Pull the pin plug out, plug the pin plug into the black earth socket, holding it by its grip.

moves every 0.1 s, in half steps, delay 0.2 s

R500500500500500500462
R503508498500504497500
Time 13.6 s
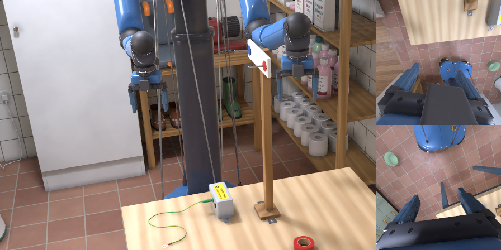C525 R452691688500600500599500490094e436652763 L569678661500600500401500510094e549645734

R508520497503512493500
R513532493506522491500
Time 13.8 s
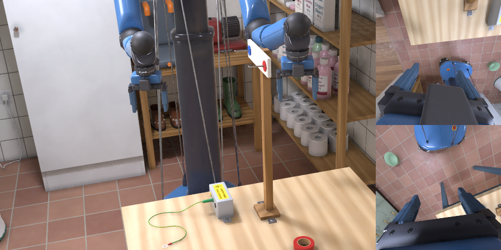C525 R453691687500600500599500489094e436652763 L569678661500600500401500510094e549645734

R516540491506528488500
R516542491508530487500
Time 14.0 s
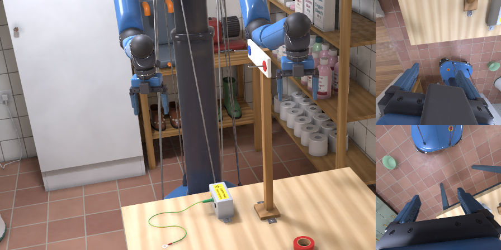C525 R454694687503600502599497483083e436652763 L569678661500600500401500510094e549645734

R517542493508532487500
R516540496508532487500
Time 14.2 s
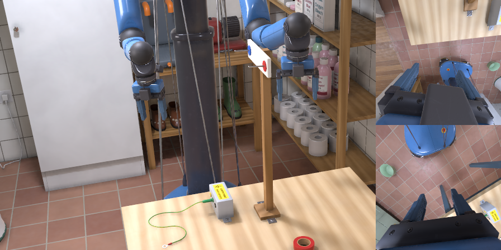C525 R456699686508600504596493472056e436651762 L569678661500600500401500510094e549645734

R516538498508530487500
R515536497509530489500
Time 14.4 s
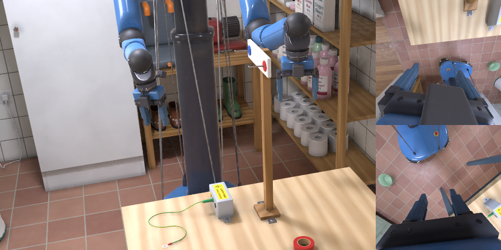C525 R458704685514599506591490460056e435651761 L569678661500600500401500510094e549645734

R513534498509532489500
R513534498509532489500
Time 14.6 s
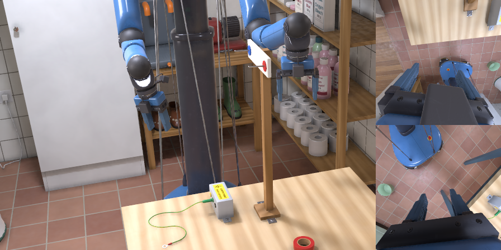C525 R459708685519598508585487449056e435651760 L569678661500600500401500510094e549645734

R514532499512530489500
R513530501512530489500
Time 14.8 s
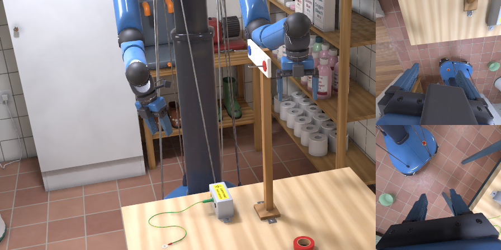C525 R461712685525597508577486438056e435651759 L569678661500600500401500510094e549645734

R510530500510530490500
R511528502511530492500
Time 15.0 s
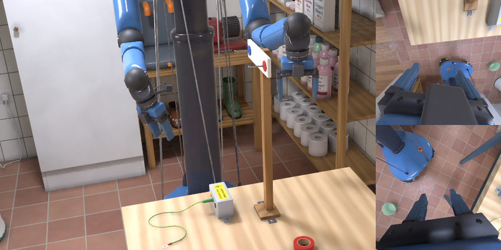C525 R462716684530595510569486429056e435650758 L569678661500600500401500510094e549645734

R511526502513530491500
R510526500513532491500
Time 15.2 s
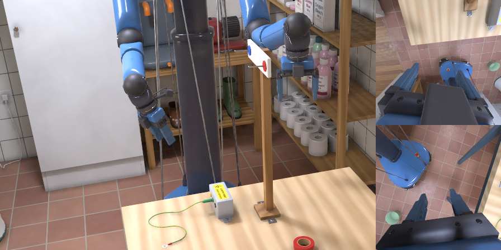C525 R464719684534593510559487421056e434650757 L569678661500600500401500510094e549645734

R510524500511532492500
R508524501514530492500
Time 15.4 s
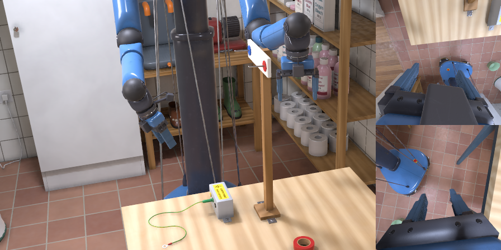C525 R465722685539591511549490413056e434650756 L569678661500600500401500510094e549645734

R507524503514530492500
R507520503511526495500
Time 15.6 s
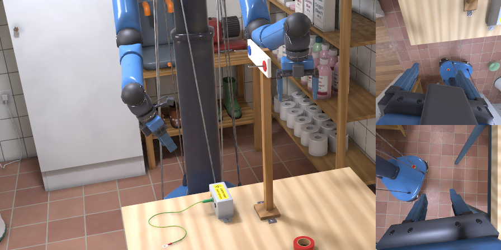C525 R466725685543590510538493408056e434649755 L569678661500600500401500510094e549645734

R505514504509520496500
R501506502505512496500
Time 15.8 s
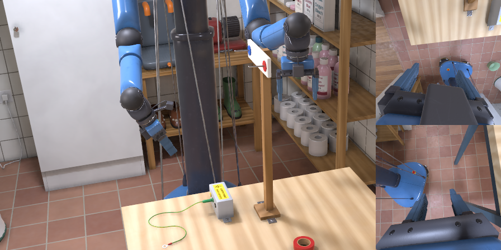C525 R467728685547588510527497404056e434649754 L569678661500600500401500510094e549645734

R500502500
hold
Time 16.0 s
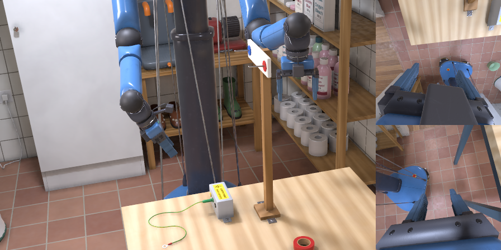C525 R467729685549587510520500402056e434649754 L569678661500600500401500510094e549645734

R500500500500500500500
hold
B501500500
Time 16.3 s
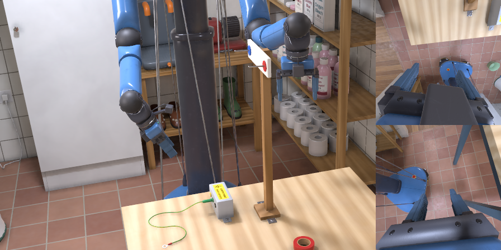C525 R467729685549587509519500402056e433649754 L569678661500600500401500510094e549645734

B504501500
B507502500
B511502500
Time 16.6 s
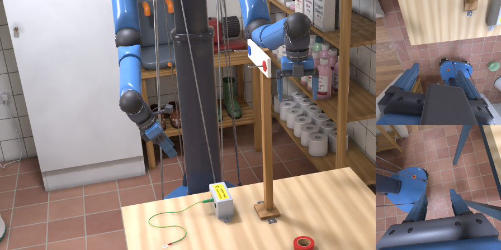C525 R467729685549587509519500402056e433649754 L569678660500600500401500510094e549645734

B515503500
B518504500
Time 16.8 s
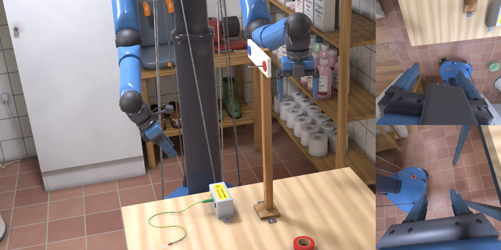C525 R467729683549587509519500402056e434649752 L570678659500600500401500510094e549645732

B521504500
B524504500
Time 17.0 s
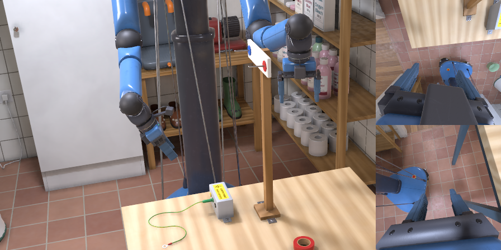C525 R468729679549587509519500402056e434649749 L570678655500600500401500510094e550645729

B527506500
R500500500 B529506500
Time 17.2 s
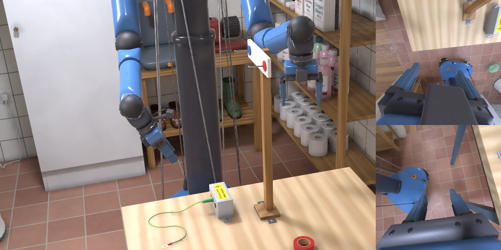C525 R468729674549587509519500402056e434649744 L571678650500600500401500510094e550645724

B531506499
B533507499
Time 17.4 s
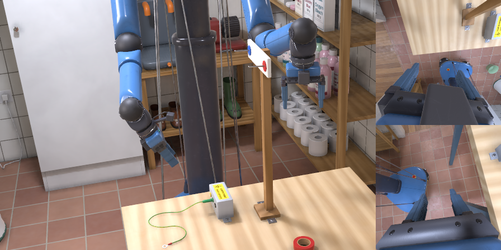C525 R469729668549587509519500402056e435649738 L571678644500600500401500510094e551645718

B534507500
B534507500
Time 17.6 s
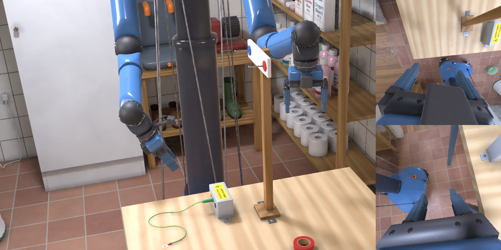C525 R469729661549587509519500402056e435649731 L572678636500600500401500511094e551645711

B535507500
B536507500
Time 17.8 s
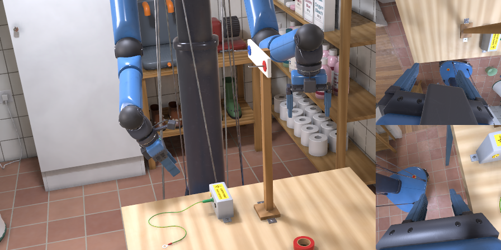C525 R470729653549587509519500402056e436649724 L572678628500600500401500510094e552645703

B535507500
B534507500
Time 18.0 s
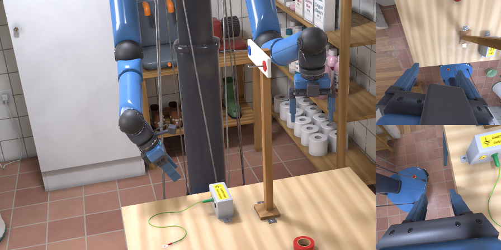C525 R471729645549587509519500402056e437649716 L573678620500600500401500510094e553645695

B533507500
B533507500
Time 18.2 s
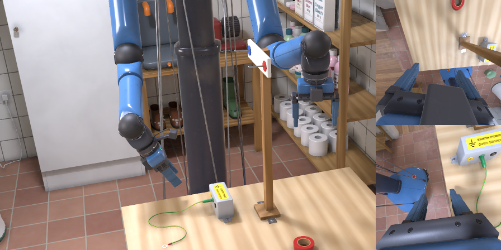C525 R472729637549587509519500402056e438649707 L574678612500600500401500511094e554645687

B531506500
B528506500
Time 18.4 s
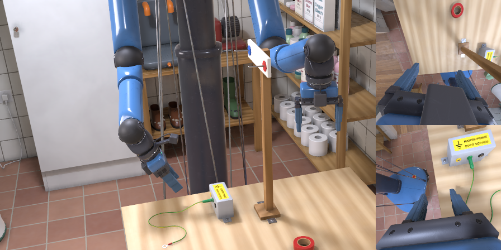C525 R472729629549587509519500402056e438649700 L575678604500600500401500511094e554645680

B525505499
B523505499
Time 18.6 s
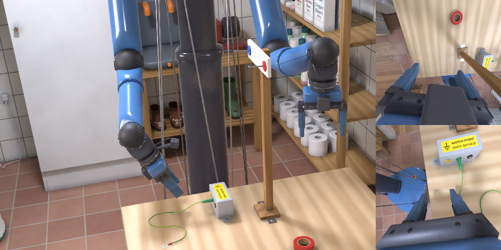C525 R473729622549587509519500402056e439649693 L575678597500600500401500510094e555645672

B520504500
B517504500
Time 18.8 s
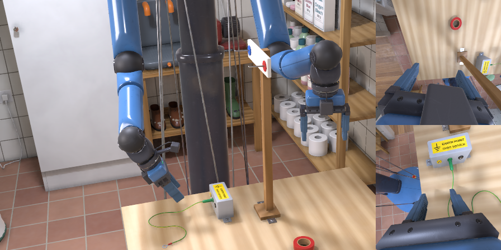C525 R473729616549587509519500402056e440649687 L576679592500600500401500511094e555645666

B513503500
B510502500
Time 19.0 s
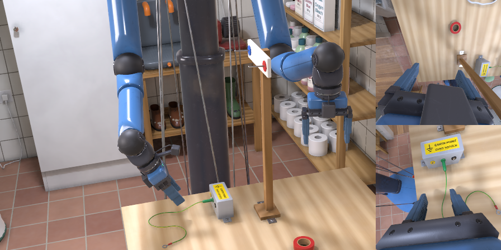C525 R474729612549587509519500402056e440649682 L576678587500600500401500511094e556645662

B506501500
hold
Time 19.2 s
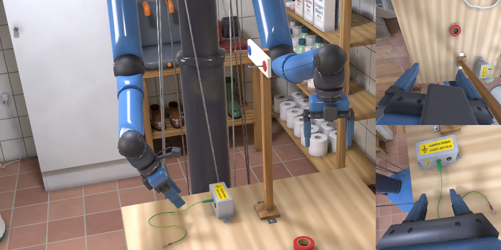C525 R474729609549587509519500402056e441649679 L576679584500600500401500511094e556645659

hold
R522498504500500500488
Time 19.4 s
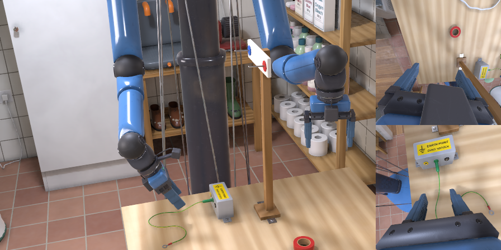C525 R474729608549587509519500402056e441649677 L577679583500600500401500511094e556645657

R547500503500500500476
R564506503
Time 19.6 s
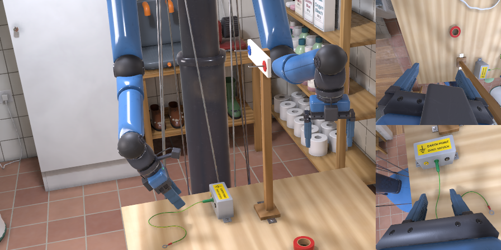C525 R475729609549587509519500402056e441649677 L576678584500600500401500511094e556645657

R572512500500500500466
R560518501
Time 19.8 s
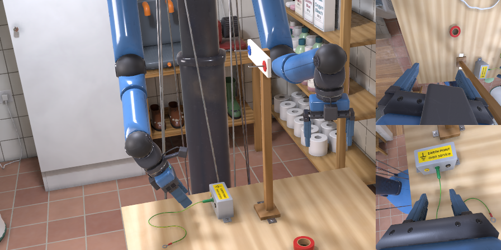C525 R481730609549587509519500402047e442649677 L576678584500600500401500511094e556645657

R540520504
R521516505
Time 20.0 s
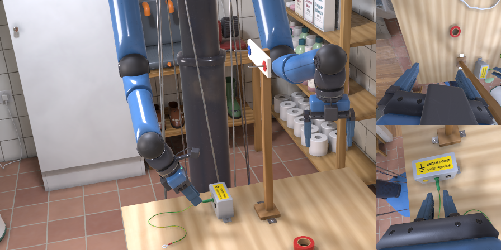C525 R489731609549587510519500402020e445648676 L577678584500600500401500511094e556645657

R510510503
R504506502
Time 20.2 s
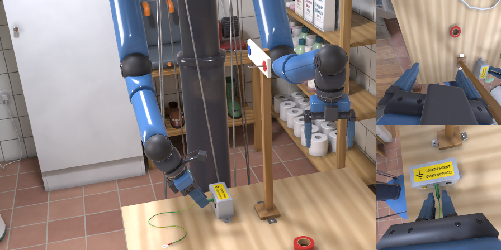C525 R493734609549587510519500402020e447647674 L577678584500600500401500511094e556645657

hold
hold
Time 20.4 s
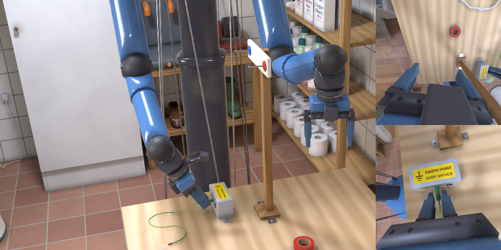C525 R493735610549587510519500402020e447647673 L576678584500600500401500511094e556645657

R500500500500500500480
hold
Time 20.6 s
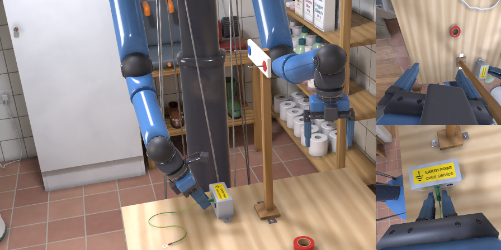C525 R494735610549587510519500402020e447647673 L576678584500600500401500511094e556645657

hold
hold
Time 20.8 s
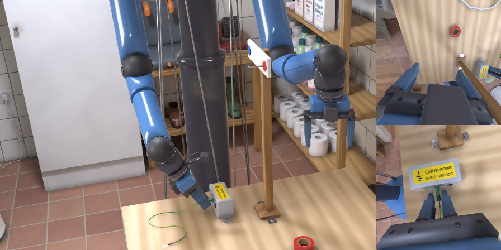C525 R494735610549587510519500402020e447647673 L576678584500600500401500511094e556645657

hold
hold
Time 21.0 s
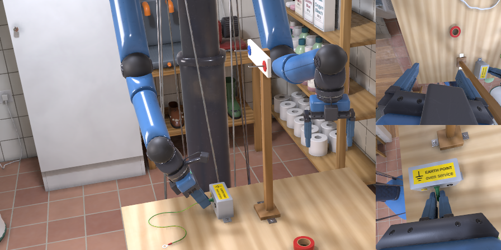C525 R494735610549587509519500402009e447647673 L576678584500600500401500511094e556645657

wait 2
R492498499
R483498497
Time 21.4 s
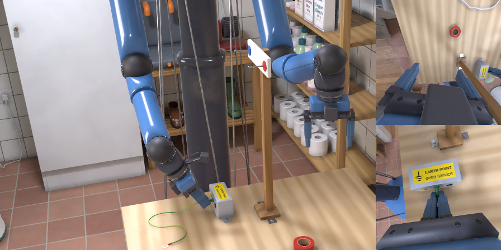C525 R494735610549587509519500402008e447647673 L576678584500600500401500511094e556645657

R475498496
R471498494
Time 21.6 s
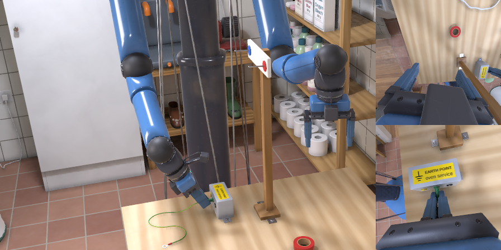C525 R494735610549587510519500402008e447647673 L577678584500600500401500511094e556645657

R475498493
R481498491
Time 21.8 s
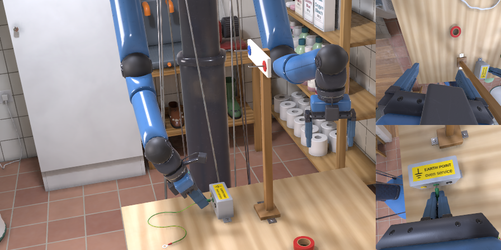C525 R491735609549587510519500402008e447647673 L577678584500600500401500511094e557645657

R493500480
R504500468
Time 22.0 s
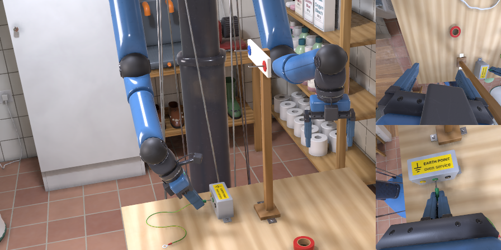C525 R488735609549587510519500402008e446647673 L576678584500600500401500511094e556645657

R511500467
R512500476
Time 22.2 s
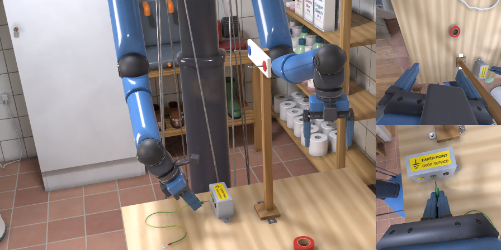C525 R487735607549587509519500402008e446646670 L576678584500600500401500511094e556645657

R507500490
hold
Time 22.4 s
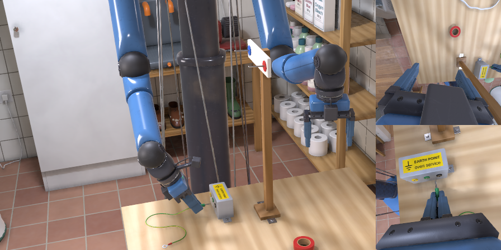C525 R488735603549587510519500402008e447643665 L576678584500600500401500511094e556645657

R500498500
hold
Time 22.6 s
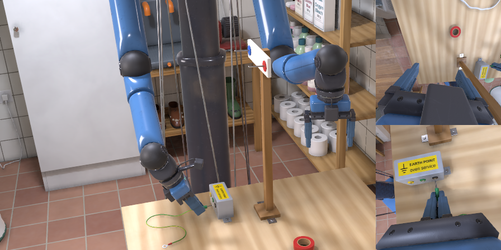C525 R489735601549587510519500402008e447642663 L577678584500600500401500511094e556645657

hold
R506500501
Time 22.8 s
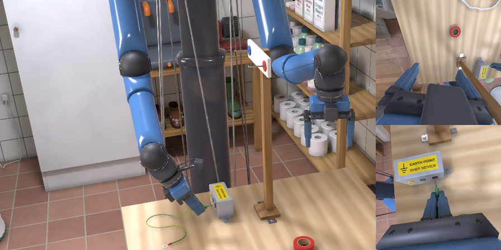C525 R489735601549587510519500402008e448642662 L576678584500600500401500511094e556645657

R508500501
R510500503
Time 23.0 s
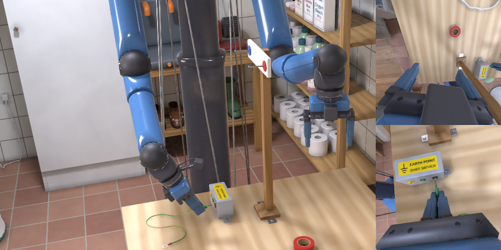C525 R489735601549587510519500402008e447642662 L576678584500600500401500511094e556645657

R510500503
R511500505
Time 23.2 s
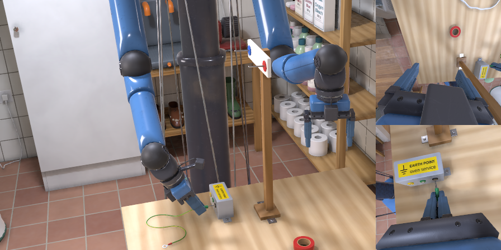C525 R490735601549587510519500402008e448642662 L577678584500600500401500511094e556645657

R512500503
R512500503
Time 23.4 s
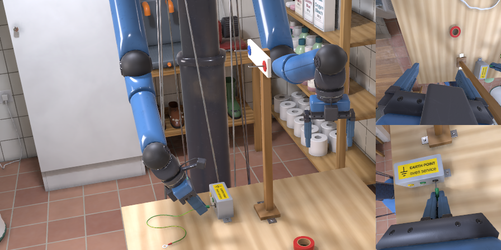C525 R491735602549587510519500402008e448642662 L576678584500600500401500511094e556645657

R512500503
R512500503
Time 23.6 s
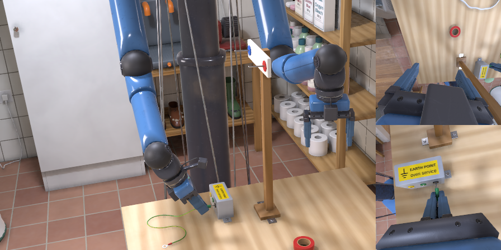C525 R492735602549587509519500402008e449642663 L576678584500600500401500511094e556645657

R514500502
R515500504
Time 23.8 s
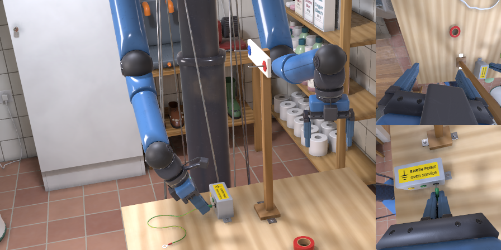C525 R493735602549587509519500402008e449642663 L576678584500600500401500511094e556645657

R518500504
R521500505
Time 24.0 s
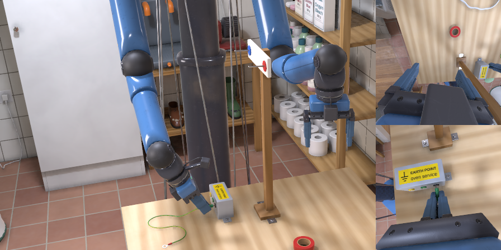C525 R494735602549587510519500402008e449642663 L576678584500600500401500511094e556645657

R522500506
R518500504
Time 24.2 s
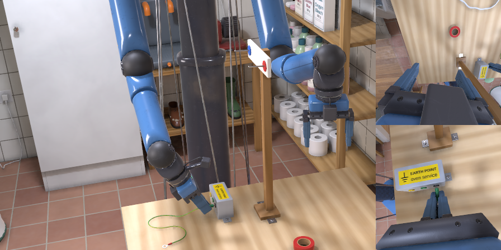C525 R494735602548587509519500402008e450642663 L576678584500600500401500511094e556645657

hold
hold
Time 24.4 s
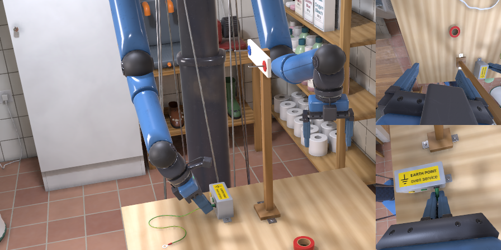C525 R495735602548587509519500402008e450642663 L576678584500600500401500511094e556645657

hold
R504500502
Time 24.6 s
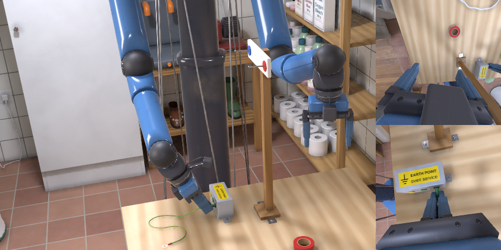C525 R495735602548587509519500402008e450642663 L576678584500600500401500511094e556645657

R496500501
R494500499
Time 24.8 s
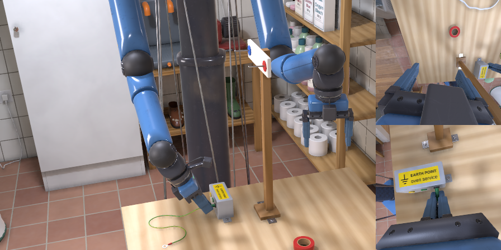C525 R495735602548587509519500402008e450642663 L576678584500600500401500511094e556645657

hold
hold
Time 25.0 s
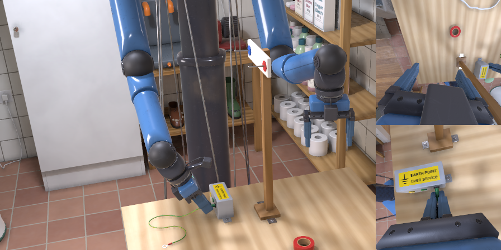C525 R495735602549587510519500402008e450642663 L577678584500600500401500510094e557645657

hold
hold
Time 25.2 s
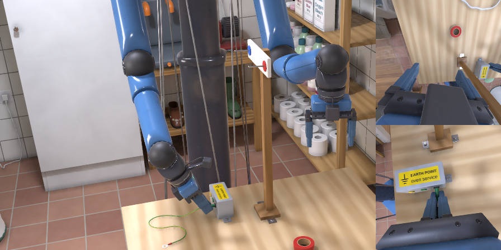C525 R495735602549587510519500402008e450642662 L577678584500600500401500510094e557645657

R500500500 B500500500
hold
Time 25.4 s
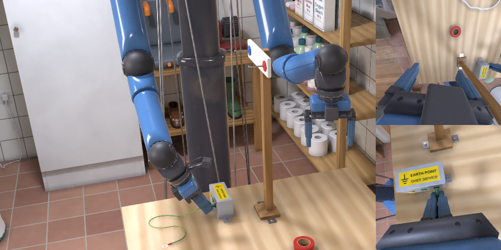C525 R495735602549587510519500402008e450642662 L577678584500600500401500511094e557645657

hold
hold
R498500501500500500511
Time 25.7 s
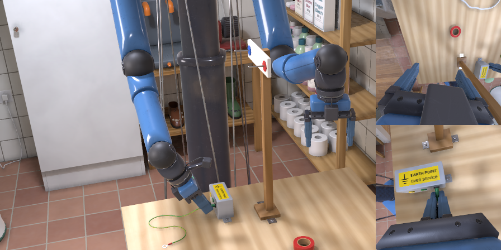C525 R495735602549587510519500402008e450642662 L577678584500600500401500511094e557645657

hold
hold
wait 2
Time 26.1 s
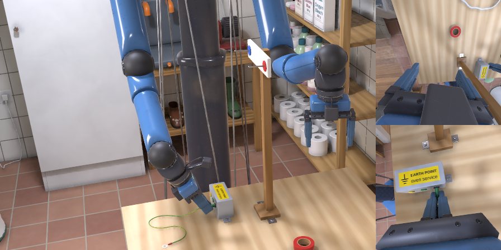C525 R495735602549587510519500402008e450642663 L577678584500600500401500511094e557645657

hold
R499498498500500500531
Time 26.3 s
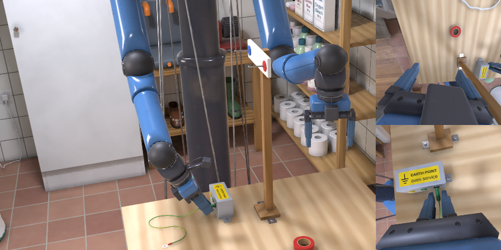C525 R495735602549587510519500402019e450642663 L577678584500600500401500511094e557645657

R490484497
R479468495
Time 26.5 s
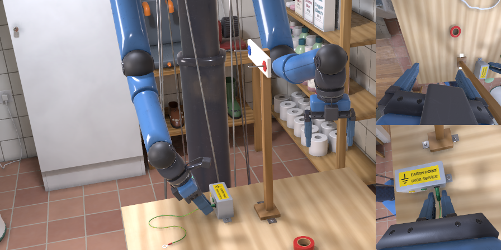C525 R495735602549587510519500402019e450642663 L577678584500600500401500511094e557645657

R470452497
R467440495
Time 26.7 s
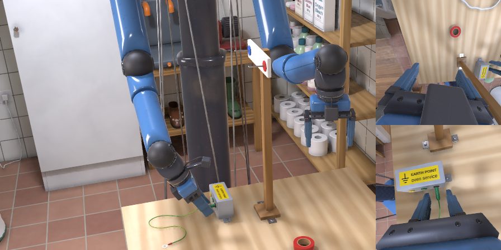C525 R494734602549587510519500402047e449642664 L577678584500600500401500511094e557645657

R465436496
R467434495500500500500
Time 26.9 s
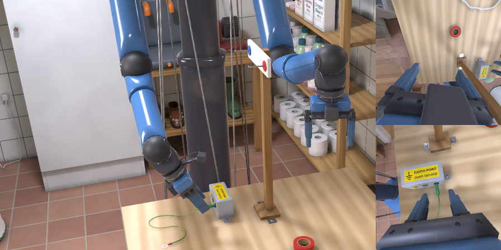C525 R491728601549587510519500402050e447644667 L577678584500600500401500511094e557645657

R472444495
R479460495
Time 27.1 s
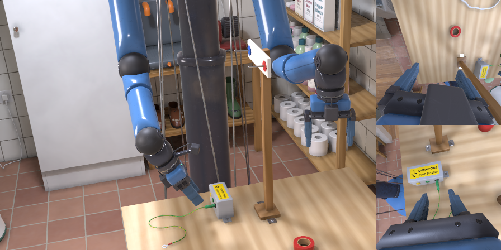C525 R487721601549587509519500402050e445646670 L577678584500600500401500511094e557645657

R489478498
hold
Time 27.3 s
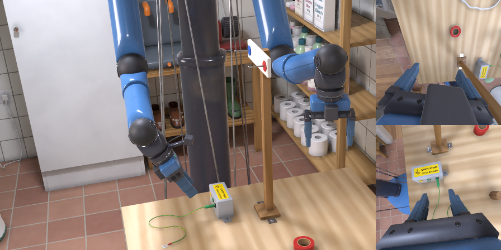C525 R484715600549587509519499402050e444647672 L577678584500600500401500511094e557645657

hold
hold
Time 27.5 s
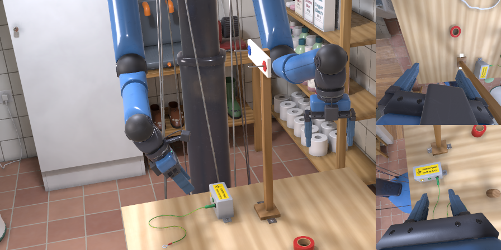C525 R482712600549587509519500402050e443647673 L577678584500600500401500511094e557645657

hold
hold
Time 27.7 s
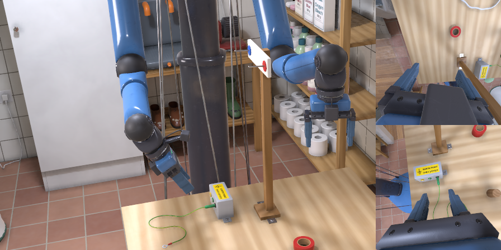C525 R482712600549587509519500402050e443647673 L577678584500600500401500511094e557645657

hold
hold
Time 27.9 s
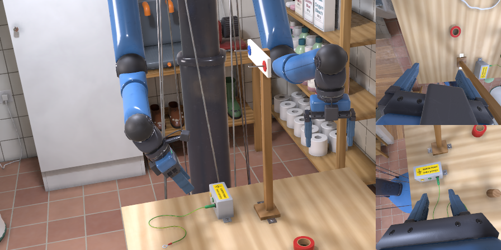C525 R482712600549587509519500402050e443647673 L577678584500600500401500511094e557645657

hold
hold
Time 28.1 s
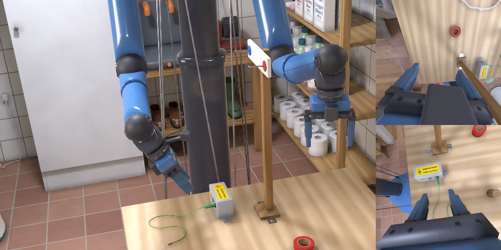C525 R482712600549587509519500402050e443647673 L577678584500600500401500511094e557645657

hold
hold
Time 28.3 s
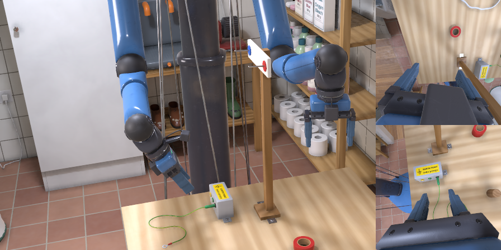C525 R482712600549587509519500402050e443647673 L577678584500600500401500511094e557645657

done
